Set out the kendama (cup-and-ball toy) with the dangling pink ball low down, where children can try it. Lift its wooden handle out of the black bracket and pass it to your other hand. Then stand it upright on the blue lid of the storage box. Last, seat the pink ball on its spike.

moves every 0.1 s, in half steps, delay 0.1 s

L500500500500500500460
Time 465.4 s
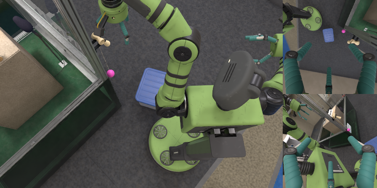C571 R604656349406529518527533590102e685701358 L482639354500600500400500497102e535617325

L495502498500500500460
L488506496499500503460
L472516490498500505464
L453528484495500509500
L433542477491498514500
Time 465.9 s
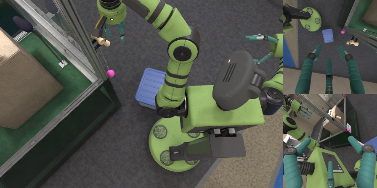C571 R604656349406529518527533590102e685701358 L479641353497600499400497497053e534617325

L413556470487498520500e491504514
L399568463481496527500e496508521
L391578459475496534500e499512530
L387582459469498540500e504520543
L386582462465498546500e507528555
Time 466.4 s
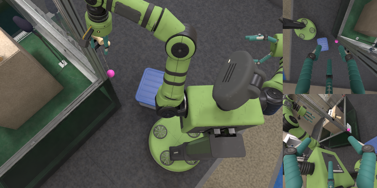C571 R604656349406529518528533590102e685701358 L460654346480597486402480497053e533619330

L386584468462500552500e511536566
L386584474459502555500e514546578
L387586481457506560500e515560591
L390588488457510565500e515578604
L395594495459514566500e515598613
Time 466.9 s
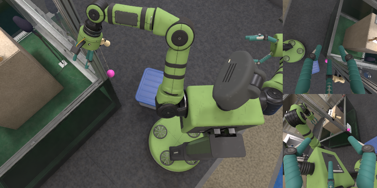C571 R604656349406529518528533590102e685701358 L437671341448577463416446508053e535628345

L405600499462516567500e512622618
L413608494462518567500e508652622
L421610486463522569500e501690620
L434602475464524566500
L447586465467526563500
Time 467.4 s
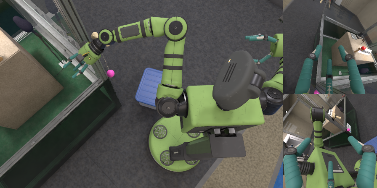C571 R604656349406529518528533590102e685701358 L420691340417535456449421534053e536658369

L460566460467528558500
L471544460467530558500
L481524462465534559500e489776477
L491506473464538560500
L501490487463542558500
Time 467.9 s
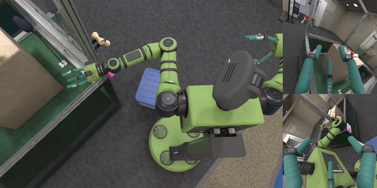C571 R604656349406529518528533590102e685701358 L414700333405490472491419558053e534710372

L514480509461548554500
L527478530460556550500
L543484554460562546500
L557492572458566540500
L570510590459568532500
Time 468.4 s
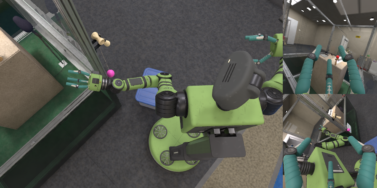C571 R604656349406529518527533590102e685701358 L419697338411456514540441570053e532751342

L580528599458570523500
L586548603458568514500
L590562602460564507500
L590572597462558502500
L589580594462552498500
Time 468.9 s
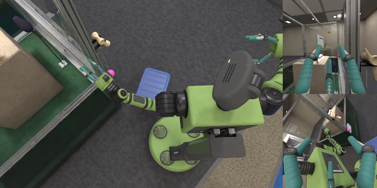C571 R604656349406529518527533590102e685701358 L436705358433458561574465557053e534763311

L586584591463544493500
L581588590464540491500
L571588592464534491500
L558588597466528490500
L541578593470520490500
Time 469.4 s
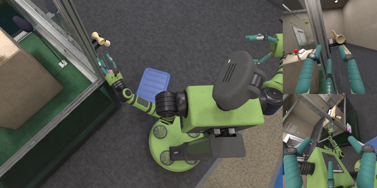C571 R604656349406529518527533590102e685701358 L451722376451479585586473543053e538763304

L526566587475514491500
L512548568480508493500
L505534550486504493500
L499518530491502495500
hold
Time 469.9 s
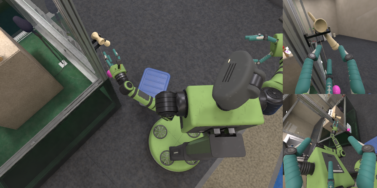C571 R604656349406529518528533590102e685701358 L455732389456493589587473541053e538763310

hold
hold
L500500500
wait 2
L495498509
L487496522
L477494546
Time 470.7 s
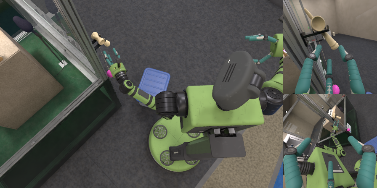C571 R604656349406529518528533590102e685701358 L454732390456494590587473541053e537763312

L468492565
L464490572
L464492571
L469494562
L473494552
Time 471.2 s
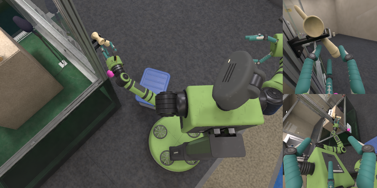C571 R604656349406529518528533590102e685701358 L448731403456494590587473541053e530761323

L481496538
L488498524
L494500513
hold
hold
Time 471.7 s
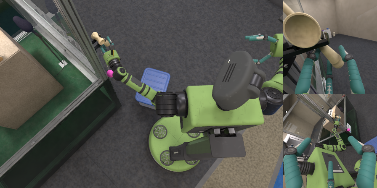C571 R604656349406529518528533590102e685701358 L445730409456494590587473541053e527759327

L500500500500500500460
L500500500500500500460
L500500500500500500460
hold
hold
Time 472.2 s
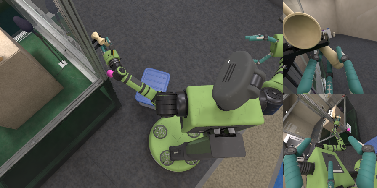C571 R604656349406529518528533590102e685701358 L445730409456494590587473541039e527759327

hold
L500492500
L500484500
L500476500
L500474500
L503480503
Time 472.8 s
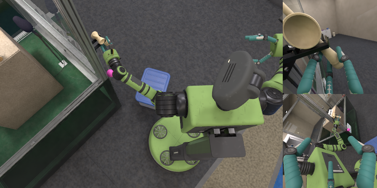C571 R604656349406529518528533590102e685701358 L445728409456494590587473541038e527759328

L507488508
L515494516
L521498520e513496506
L517498517e503502492
Le487508477
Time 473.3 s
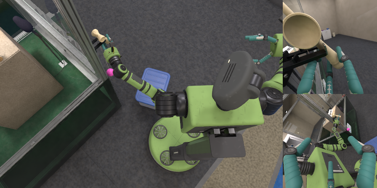C571 R604656349406529518528533590102e685701358 L447726411456494590587473541038e528758330

R500500500500500500472 L507500506e480510471
R496502501499500498500 L514500514e496504491
R494506507499502496500 L528500528
R489512515497504493500 L545500542
R484518526496504489500 L559502552
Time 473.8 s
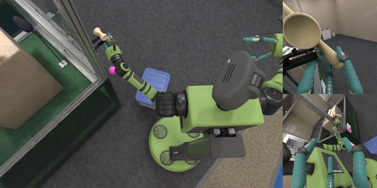C571 R603657350406530518528533590074e685701358 L450726414456494590587473541038e529758328

R475524536494506485500 L576504556498502501500
R467530541493508481500 L589508555498506501500
R461536548493508477500 L604512551497514503500e542500486
R460540550493508477500 L617516544495524504500e520512464
R460542550492508475500 L630522534494534507500
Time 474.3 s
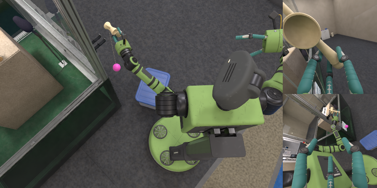C571 R598662357411542521536533587074e682697361 L466727425460494591589475538038e539757330

R460542550490508476500 L639526524492544507500
R462544550490508476500 L647532512490550508500
R462544550490506476500 L652534502489552511500
R464546549490506474500 L655538488489554511500
R464546549490504474500 L656542476489554511500e481520426
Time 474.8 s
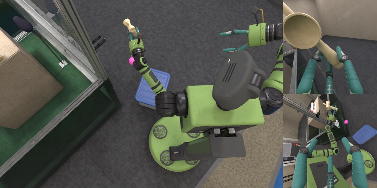C571 R590671367421557521545532583074e675693366 L494733428488499599597481512038e539761318

R464548549490504474500 L657544461489554511500e479518420
R464550549490502476500 L657548450489554511500
R465552548490500476500 L652548439488556509500
R465552548490500476500 L646548433488556509500
R467554546490498476500 L635548429488556509500
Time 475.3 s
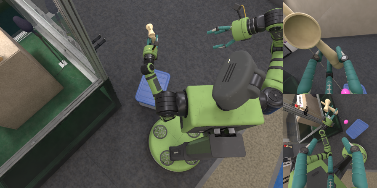C571 R583680377432571517551530580074e667692371 L524742420523506597597487478038e536764303

R466554544490496476500 L625544429491554510500
R466556544491494478500 L611542432491554510500e440500453
R468556543491494478500 L599538435491554510500e432500469
R468558543494492479500 L586534440489554511500e428498488
R469558542494490479500 L575530444488554509500
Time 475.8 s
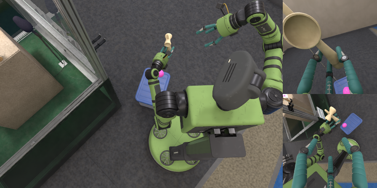C571 R576691386444582510553527580074e658692374 L547750407554515583584491446038e526764294

R469560540494488479500 L562526451488554509500
R471560540494488479500e457498511 L549522457488554509500
R472562537494486481500e462492508 L537518464489554511500
R472562537497484482500e466492507 L526514468489554511500e434488556
R474562536498484484500 L513508473489554511500
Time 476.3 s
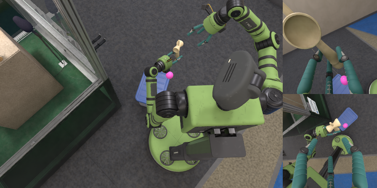C571 R570703394456590501550524584074e650691377 L558755398579525557560491421038e514762300

R475562534500484485500 L502504478489552511500
R478554530499484487500 L494500485490544508500
R480546525500486489500 L490498491492536507500
R485534517501490491500 L493498494495524504500
R491524510502492495500 L496498495497514503500
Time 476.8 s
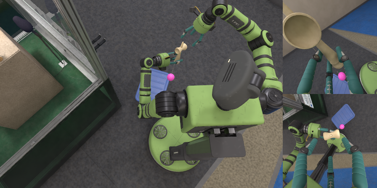C571 R565714400465593496542520588074e642692378 L559756395590533528534488407038e504759313

R496514506501496497500
R499506503 L499500498
hold
hold
L498500501502500499500
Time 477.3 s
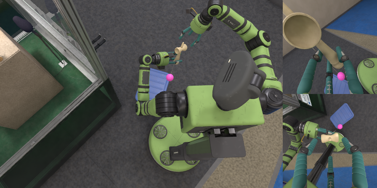C571 R564716401466594495540519589074e641692378 L558756394591534524530487405038e503758314

L500498500
L500498500
hold
hold
hold
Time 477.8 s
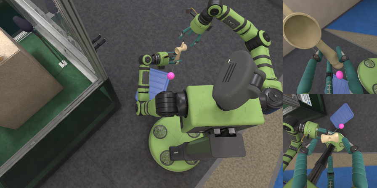C571 R564716401466594495540519589074e641692378 L558756394591533524530488405038e504758314

hold
hold
hold
hold
hold
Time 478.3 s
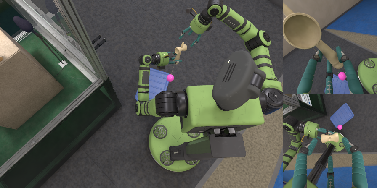C571 R564716401466594495540519589074e641692378 L558756394591533524530488405038e504758314

hold
hold
hold
hold
hold
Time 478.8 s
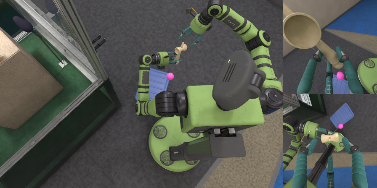C571 R564716401466594495540519589074e641692378 L558756394591533524530488405038e504758314

hold
hold
hold
hold
R495514498500498500500
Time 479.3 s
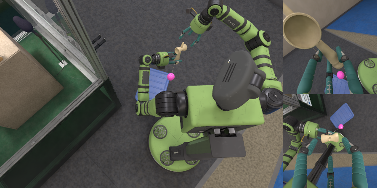C571 R564716401466594495540519589074e641692378 L558756394591533524530488405038e504758314

R490532497
R481556495501494502500
R474572495
R474578493501494502500
R474574493
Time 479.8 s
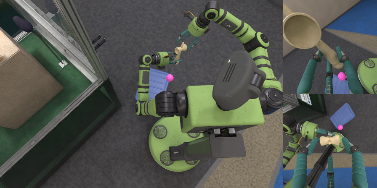C571 R561725401466594495538519590074e640698377 L558756394591533524530488405038e504758314

R479562496
R481552497
R487536499
R492522497
hold
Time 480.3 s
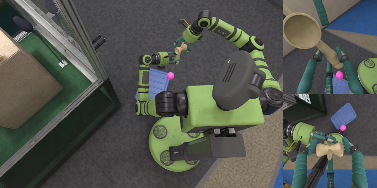C571 R558736400466594494537519591074e638703377 L558756394591533524530488405038e504758314

R497504499
hold
R500500500500500500460
R500500500500500500460
R500500500500500500460 L500500500
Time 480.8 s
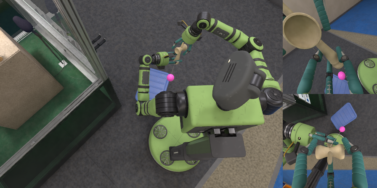C571 R557737400466594494537519591063e638703377 L558756394591533524530488405038e504758314

R502500499498500501462
R499500498
R499500498498502501500
hold
hold
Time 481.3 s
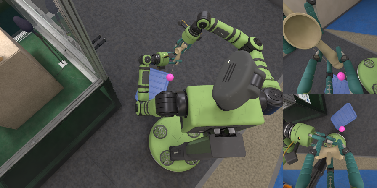C571 R557737400466594494536519591046e638703377 L558756394591533523529488405038e503758314

hold
hold
hold
hold
hold
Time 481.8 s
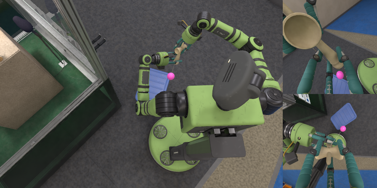C571 R557737400466594494536519591046e638703377 L558756394591533523529488405038e503758314

hold
hold
hold
hold
hold
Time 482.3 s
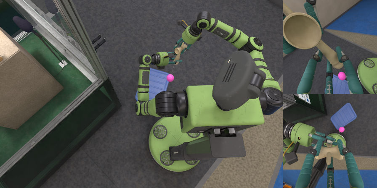C571 R557737400466594494536519591046e638703377 L558756394591533523529488405038e503758314

hold
hold
hold
hold
hold
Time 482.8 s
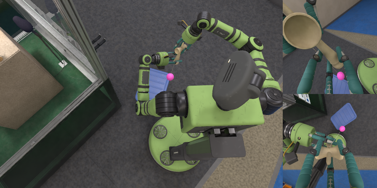C571 R557737400466594494536519591046e638703377 L558756394591533523529488405038e503758314

hold
hold
hold
hold
hold
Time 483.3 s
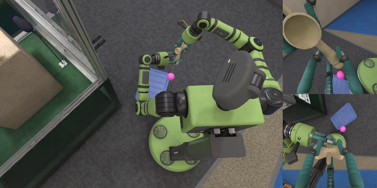C571 R557737400466594494536519591046e638703377 L558756394591533523529488405038e503758314

hold
hold
L501500502500498500515
hold
hold
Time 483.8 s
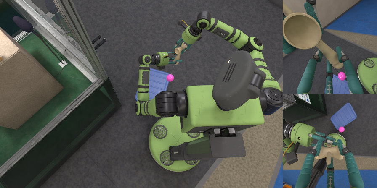C571 R557737400465594494537519591046e638703377 L558756394591533524529488405047e504758314

L500500500
hold
L493498499
L483494494
L461486490
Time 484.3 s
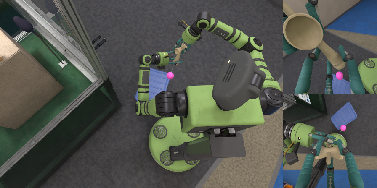C571 R557737400465594494537520591046e638703377 L558756394591533524529488405053e503758314

L439478483
R499500503 L417468475
R498502505 L401460468
R496506512 L396450460
R494508522 L399442452e447476474
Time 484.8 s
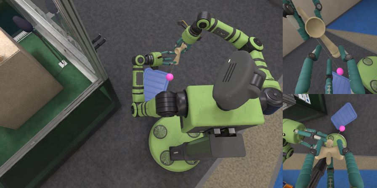C571 R557737401465594494537520591046e638703377 L544750390591533524530488405054e494755310

R493512531504500499500 L415440448
R490516539506498498500 L435440446
R489518543511498496500 L460446449
R488520546515498494500 L480454454
R488520546520498492500 L493466466
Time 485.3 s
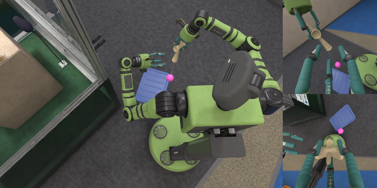C571 R555740407467594497537516592046e634702377 L530739380591533524530488405054e487751304

R489520548523496489500 L499476477
R489520548527496487500 L501486487
R489518548529496486500
R488518546527496487500
R489518543524496490500 L499498498
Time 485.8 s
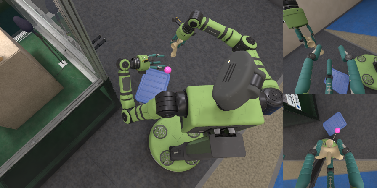C571 R553744416475596512535498594046e628700377 L529735377591533524530488405053e486751303

R490516539520496492500
R492514533517498493500
R494508524511498496500
R497504514
R499502507
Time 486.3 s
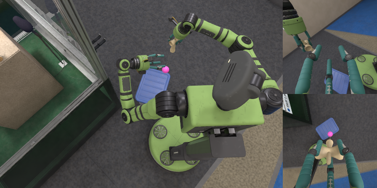C571 R551747423479595523532485593046e624700377 L529735376591533524529488405053e486751303

R499500503502500499500
R500500500
hold
hold
hold
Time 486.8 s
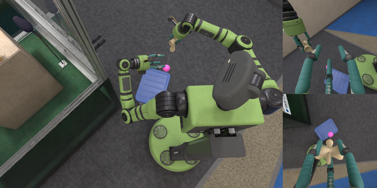C571 R551747424480595524532484593046e624700377 L529735376591533524529488405053e486751303

hold
hold
hold
hold
hold
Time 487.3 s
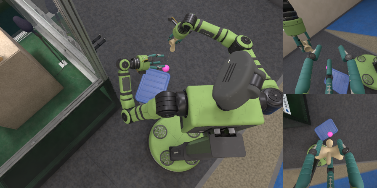C571 R551747424480595524532484593046e624700377 L529735376591533524529488405053e486751303

hold
hold
hold
hold
hold
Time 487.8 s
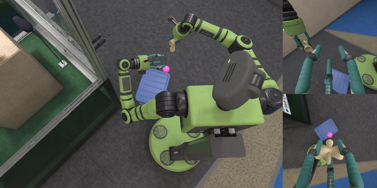C571 R551747424480595524532484593046e624700377 L529735376591533524529488405053e486751303

hold
hold
hold
hold
hold
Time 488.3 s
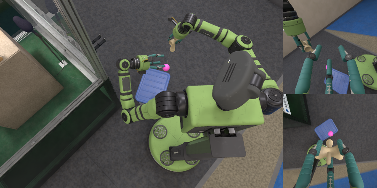C571 R551747424480595524532484593046e624700377 L529735376591533524529488405053e486751303

hold
hold
hold
hold
hold
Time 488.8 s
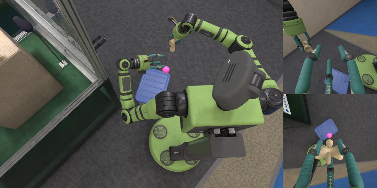C571 R551747424480595524532484593046e624700377 L529735376591533524529488405053e486751303

hold
hold
hold
hold
hold
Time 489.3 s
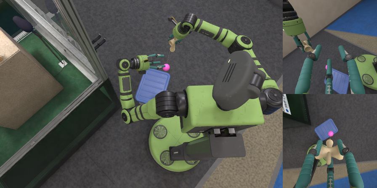C571 R551747424480595524532484593046e624700377 L529735376591533524529488405053e486751303

R500500500
R500504500 L500504500
R500510500e497514499 L500512500e503512501
R500518500e499522498 L500520500e503522501
R500528500e500532500 L500530500e501532502
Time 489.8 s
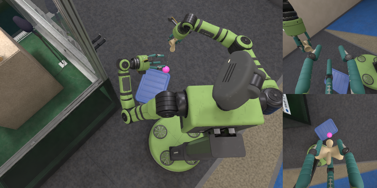C571 R551748424480595524532484593046e624701376 L529736376591533524529488405053e486752303

R500536500e500538500 L500536500e501538502
R500546500e500546500 L500546500e501546502
R500554500e500554500 L500554500e500552500
R499562498e500560500 L500562500e501558497
R500568500e500564500 L500570500e503560497
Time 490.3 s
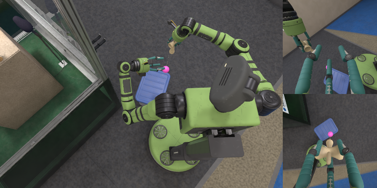C571 R551757424480595524532484593046e624710376 L529744376591533524529488405053e486761303

R500564500e500562500 L500566500e501560497
R500562500e500560500 L500564500e502560499
R499560498e500560500 L500562500e500558500
R499560498e500558500 L499560498e500558500
R499558498e500558500 L499560498e500558500
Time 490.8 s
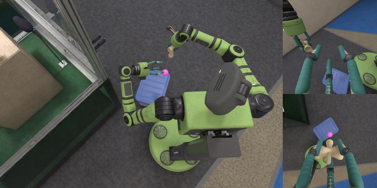C571 R551770424480595524532484593046e624723376 L529757377591533524529488405054e487773302

R500558500e500558500 L500558500e500558500
R500554500e500556500 L500556500e501558502
R500556500e500558500 L500558500e500558500
R500556500e500558500 L500556500e499558503
R500558500e500558500 L500558500e498558501
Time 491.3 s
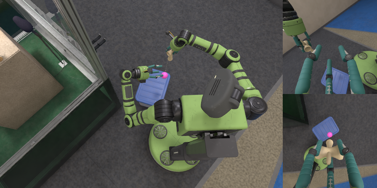C571 R551781424480595524532484593046e624734376 L529769376591533524529488405054e487784302

R500556500e500558500 L500556500e498558501
R500558500e500558500 L500560500e500558500
R500556500e500558500 L502558499e500558500
R502556499e500558500 L502558499e500558500
R500556500e500556500 L500556500e498558501
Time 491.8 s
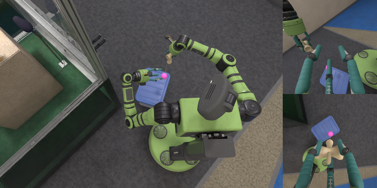C571 R551793424480595524532484593046e623746376 L529780377591533524529488405054e487796302

R500558500e500558500 L499558498e500558500
R500558500e500558500 L499558498e500558500
R500560500e500560500 L500560500e500558500
R499558498e500558500 L500558500e501558502
R500554500e500556500 L500556500e499558503
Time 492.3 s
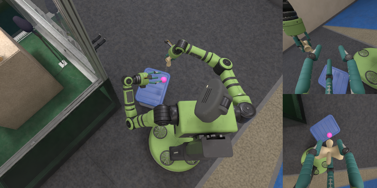C571 R551804424480595524532484593046e623757376 L529792376591533524529488405054e487807302

R500556500e500558500 L500556500e499558503
R500556500e500558500 L500558500e500558500
R502556499e500558500 L500556500e500556500
R500556500e500556500 L500556500e500556500
R500556500e500556500 L500556500e500556500
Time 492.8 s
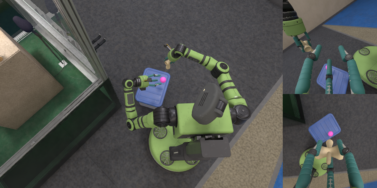C571 R551815424480595524532484593046e623768376 L529803376591533524529488405054e487819302

R500556500e500556500 L500556500e500556500
R499554498e500554500 L500556500e500556500
R499554498e500556500 L500556500e500556500
R499556498e500556500 L500558500e500556500
R502554499e500556500 L500556500e500556500
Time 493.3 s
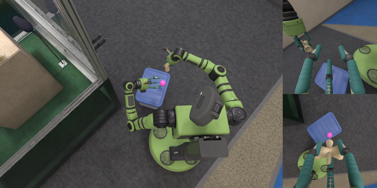C571 R551826424480595524532484593046e623779376 L529814377591533524529488405054e487830302

R500556500e500556500 L500556500e500556500
R500554500e500554500 L500554500e498556501
R500554500e500554500 L499554498e498556501
R500550500e500554500 L499552498e499556503
R500546500e500552500 L500548500e497554503
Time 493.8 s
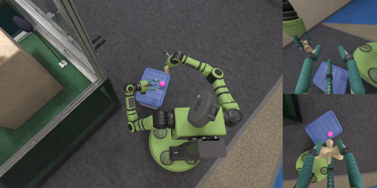C571 R551837424480595524532484593046e624790376 L529825376591533524529488405054e486841302

R500540500e501546502 L500540500e496550506
R500532500e500536500 L500532500e498538505
R500522500e500526500 L500522500e499526503
R502514499 L500514500e500514500
hold
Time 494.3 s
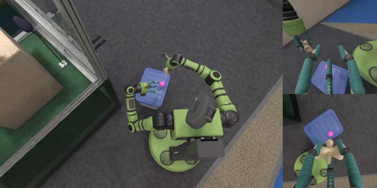C571 R551844424480595524532484593046e624797376 L529832376591533524529488405054e486848303

hold
R500502500
hold
hold
hold
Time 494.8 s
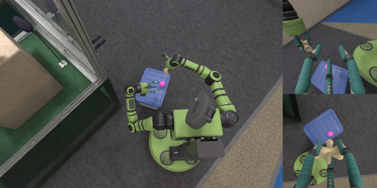C571 R551845424480595524532484593046e624798376 L529832376591533524529488405054e486848303

hold
hold
hold
hold
hold
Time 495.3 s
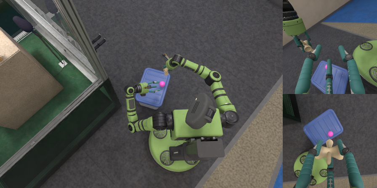C571 R551845424480595524532484593046e624798376 L529832376591533524529488405054e486848303

hold
hold
hold
hold
hold
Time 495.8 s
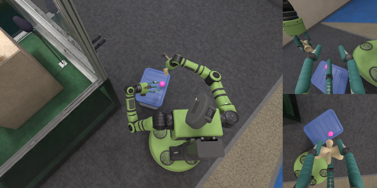C571 R551845424480595524532484593046e624798376 L529833376591533524529488405054e486848303

hold
hold
hold
hold
hold
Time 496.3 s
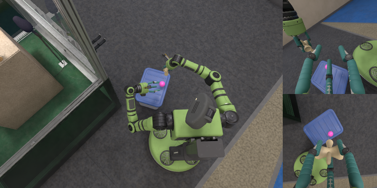C571 R551845424480595524532484593046e624798376 L529833376591533524529488405054e486848303

hold
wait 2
R489504494
R475510486
R451522470
R429532457
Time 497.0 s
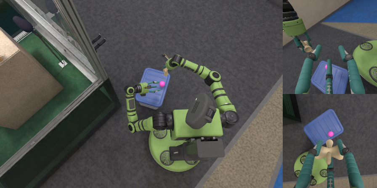C571 R549846423479595523532484593046e621798376 L529833376591533524529488405054e486848303

R412540447
R404542442
R404542442
R409540444
R428532455
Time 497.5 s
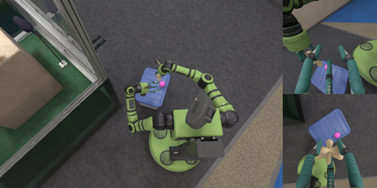C571 R532854412480595523532484593046e606801371 L529833377591533524529488405054e486848303

R449522469
R474512483
hold
hold
R497500499
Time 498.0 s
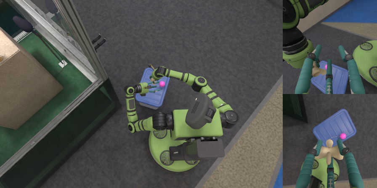C571 R524857407480595524532484593046e600802368 L529833376591533524529488405054e486848303

hold
hold
hold
hold
hold
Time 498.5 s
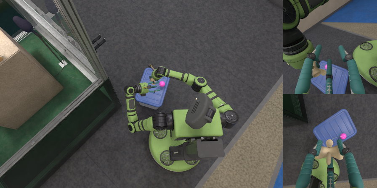C571 R523857407479595524532484593046e600802368 L529833376591533524529488405054e486848303

R500502500 L500502500
R500508500e500510500 L500508500e500510500
R500520500e500522500 L500520500e500520500
R500532500e500534500 L500534500e498534501
R500544500e500546500 L500546500e500546500
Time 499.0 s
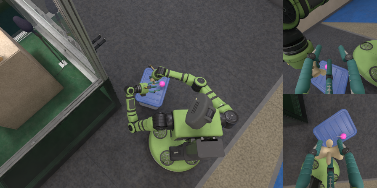C571 R523859407480595524532484593046e600805368 L529834376591533524529488405053e486851303

R500556500e500554500 L500556500e502554499
R500568500e499560498 L500568500e503558497
R500566500e499560498 L500566500e503558497
R500562500e500558500 L500562500e501558497
R500560500e500558500 L500560500e500558500
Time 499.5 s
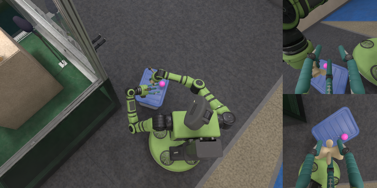C571 R523871407479595523532484593046e600816367 L529846376591533524529488405054e487862302

R502560499e500560500 L500560500e500558500
R500558500e500558500 L500558500e500558500
R500556500e500558500 L500558500e500558500
R500554500e500556500 L502554499e498558501
R500556500e500558500 L500556500e498558501
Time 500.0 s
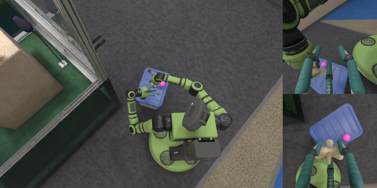C571 R523882407479595524532484593046e600827367 L529858377591533524529488405054e487873302

R500558500e500558500 L500558500e500558500
R500556500e500558500 L500556500e500558500
R500558500e500558500 L500558500e500558500
R500556500e500558500 L500558500e500558500
R500558500e500558500 L500558500e500558500
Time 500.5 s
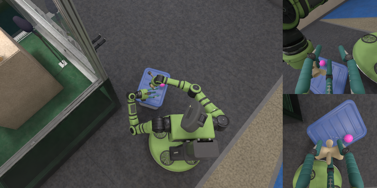C571 R523894407479595524532484593046e600839367 L529869376591533524529488405054e487885302

R500558500e500558500 L500558500e500558500
R500556500e500556500 L500556500e498558501
R500558500e500558500 L500558500e500558500
R500556500e500558500 L500558500e500558500
R500556500e500558500 L500558500e500558500
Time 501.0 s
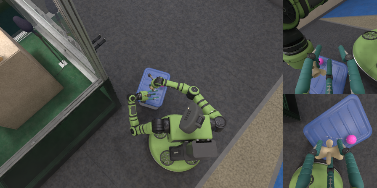C571 R523905407479595524532484593046e600850367 L529880376591533524529488405054e486896302

R500554500e500556500 L500554500e499558503
R500548500e501554502 L500548500e496556506
R500538500e501544502 L500536500e496546506
R500524500e501530502 L499524498e497532503
hold
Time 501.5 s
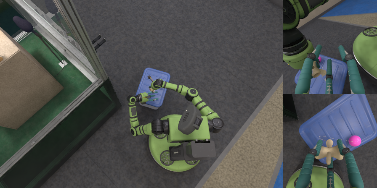C571 R523915407480595523532484593046e600860368 L529890377591533524529488405054e486906303

hold
hold
hold
hold
hold
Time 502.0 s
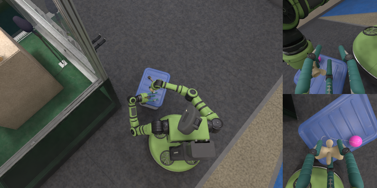C571 R523916407480595524532484593046e600861368 L529891376591533524529488405054e486907303

hold
hold
hold
hold
hold
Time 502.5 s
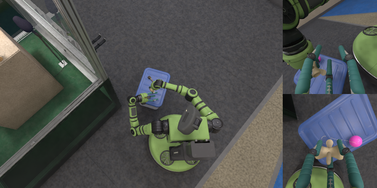C571 R523916407480595524532484593046e600861368 L529891376591533524529488405054e486907303

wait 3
R502506499
R504512499
R509518490500498500500
R518522480
R530524467
R539524457
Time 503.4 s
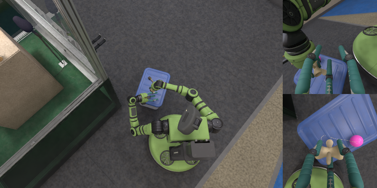C571 R525918406479595524532484593046e604863369 L529891376591533524529488405054e486907303

R539524457
R534524461
R522524474
R512522487499500498500
R505516496
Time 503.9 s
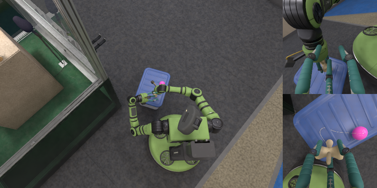C571 R531923398479595524532484593046e612868371 L529891376591533524529488405054e486907303

R501510497
hold
hold
hold
hold
R500502500 L491498493
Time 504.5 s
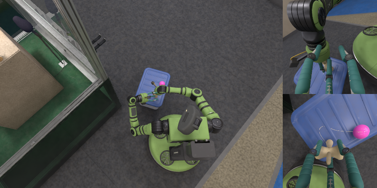C571 R532925398480595524531483593046e612868371 L529891376591533524529488405054e486907303

R500502500500500500531 L476496484
L453490467
R500500500 L431484452
R502488499 L415480439e458466443
R503470497 L409478435e456460438
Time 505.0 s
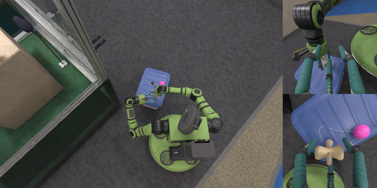C571 R532925398480595524531483593077e612868371 L520889370591533524530488405054e483905297

R506442493 L418480440e455454441
R510418492 L433484451e462456448
R516410496498502501500 L457490468e473468465
R522418506498506501509
R535442527495516504500
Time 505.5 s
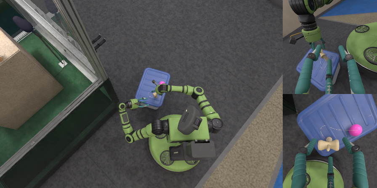C571 R534911397479595524532484593077e615862373 L507886361591533524530488405053e476897288

R546466551496524506500
R564486574493534509500
R575500591492540512500
R579516596493546514500 L500500500
R576538593493548514500
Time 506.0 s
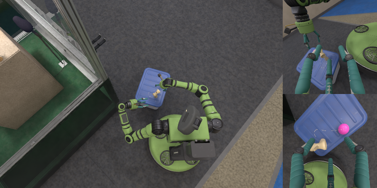C571 R546907411479595524553491584086e624861376 L507886361591533524530488405053e476897288

R560564575493546514500
R546584555494542511500
R529590534495534509500
R515582516497526508500
R507560506
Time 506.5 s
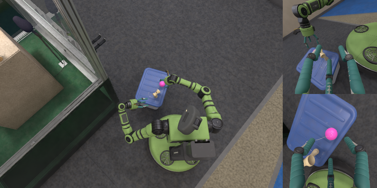C571 R554921421478594525574499567086e629869374 L507886361591533524530488405053e476897288

R503538501
hold
hold
R500504500
hold
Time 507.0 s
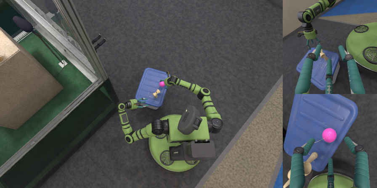C571 R555926421478594526576500565086e629871373 L507886361591533524529488405054e476897288

hold
hold
R495514504500504500500
R490530508498508501500
R486554512496510501500
R481570518497512503500
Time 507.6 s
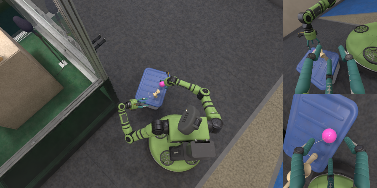C571 R554929422478594526578501563086e626872372 L507886361591533524530488405053e476897288

R481576518499510503500
R483572517
R485560517
R488550513
R491534510
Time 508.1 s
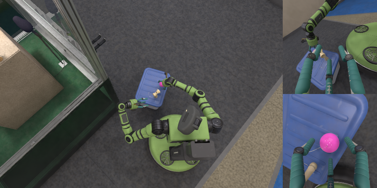C571 R551943426478594526581502559086e617876369 L507886361591533524530488405053e476897288

hold
hold
hold
R500502500
R500502500500500500460
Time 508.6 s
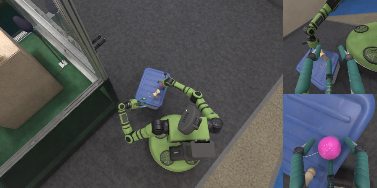C571 R550946427478594526581502559086e615877368 L507886361591533524529488405054e476897288

R500502500500500500460
R500500500500500500460
R500500500500500500466
R500500500
hold
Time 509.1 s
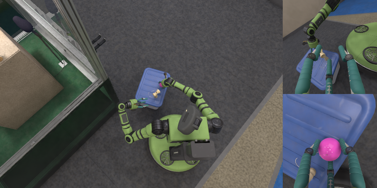C571 R550946427478594526581502559058e614877368 L507886361591533524529488405054e476897288

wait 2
R500486500
R500466500
R500432500
R500402500
R500378500
R496364495
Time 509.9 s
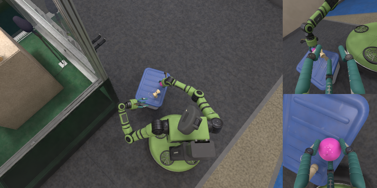C571 R550935427478594526581502559058e619872371 L507886361591533524529488405053e476897288

R491360482
R482360466
R471376443e501456513
R457398420
R446432403
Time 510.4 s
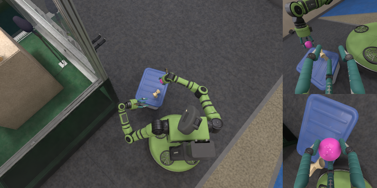C571 R547909421478594527581502559058e621862375 L507886361591533524529488405053e476897288

R443460396
R443482396
R448494402
R457498420
R468500442
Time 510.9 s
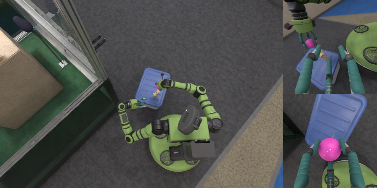C571 R536902402478594527581502559058e615862374 L507886361591533524529488405054e476897288

R481500464
hold
hold
hold
hold
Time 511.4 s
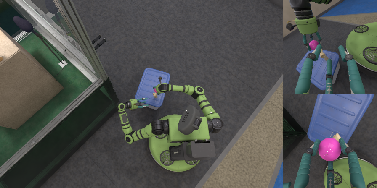C571 R533902396478594526581502559058e614862373 L507886361591533524529488405054e476897288

hold
hold
hold
hold
hold
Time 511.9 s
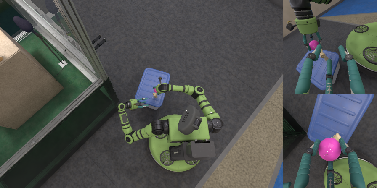C571 R533902396478594526581502559058e614862373 L507886361591533524529488405054e476897288

hold
hold
hold
hold
hold
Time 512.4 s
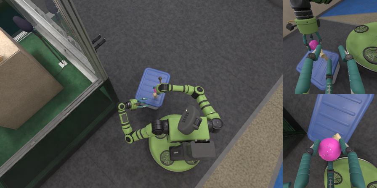C571 R533902396478594526581502559058e614862373 L507886361591533524529488405053e476897288

hold
hold
hold
hold
hold
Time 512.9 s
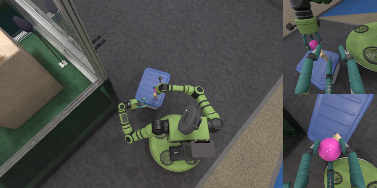C571 R533902396478594526581502559058e614862373 L507886361591533524529488405053e476897288

hold
hold
R500504500
R500508500
R499518498
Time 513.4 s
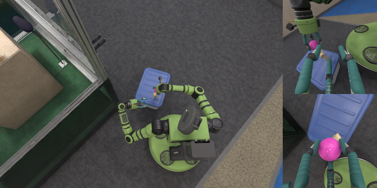C571 R533903396478594526581502559058e614862373 L507886361591533524529488405053e476897288

R500526500
R500532500
R500536500
R500536500
R500536500
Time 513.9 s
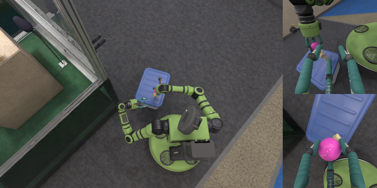C571 R533908396478594526581502559058e614865372 L507886361591533524529488405053e476897288

R500534500
R500530500
R500522500
R500516500
hold
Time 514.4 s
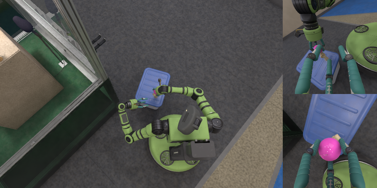C571 R533914396478594526581502559058e614868371 L507886361591533524529488405053e476897288

hold
hold
hold
hold
hold
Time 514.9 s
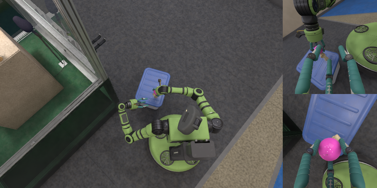C571 R533915396478594526581502559058e614868371 L507886361591533524529488405054e476897288

hold
hold
hold
hold
hold
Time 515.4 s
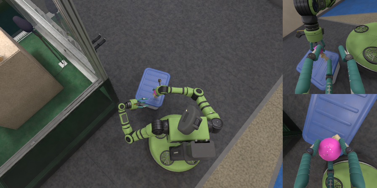C571 R533915396478594526581502559058e614868371 L507886361591533524529488405054e476897288

hold
hold
R500502500500500500530
hold
hold
hold
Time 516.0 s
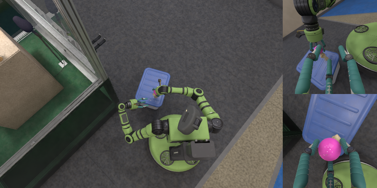C571 R533915396478594526581502559083e614868371 L507886361591533524529488405054e476897288

R500498500
R501488497
R503474497
R504446494
R506418493
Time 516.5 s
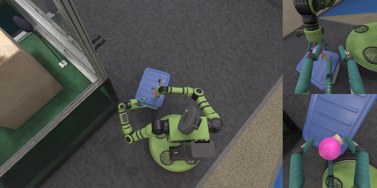C571 R533913395478594526581502559088e615867372 L507886361591533524529488405054e476897288

R507388491
R509372490
R509370490
R509380490
R507408491e494442507
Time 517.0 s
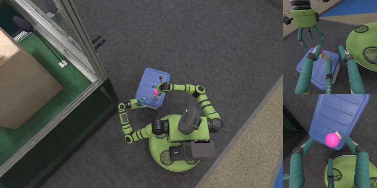C571 R535891394478594526581502559088e614855375 L507886361591533524529488405054e476897288

R504436494e498448505
R500464496
hold
hold
hold
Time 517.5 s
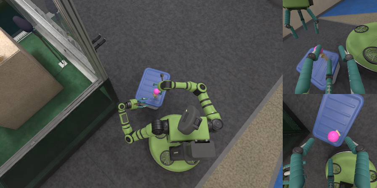C571 R535880393478594526581502559088e614848375 L507886361591533524529488405053e476897288

hold
hold
hold
hold
hold
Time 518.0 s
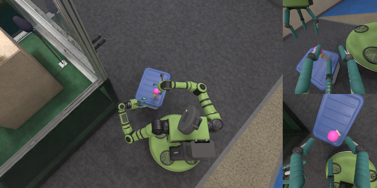C571 R535880392478594526581502559088e614848375 L507886361591533524529488405054e476897288

hold
hold
hold
hold
hold
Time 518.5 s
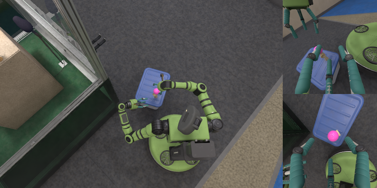C571 R535880392478594526581502559088e614848375 L507886361591533524529488405054e476897288

hold
hold
hold
hold
hold
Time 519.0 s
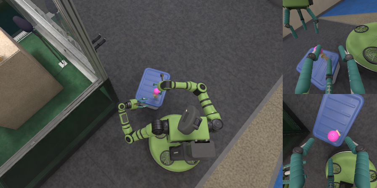C571 R535880392478594526581502559088e614848375 L507886361591533524529488405054e476897288

done
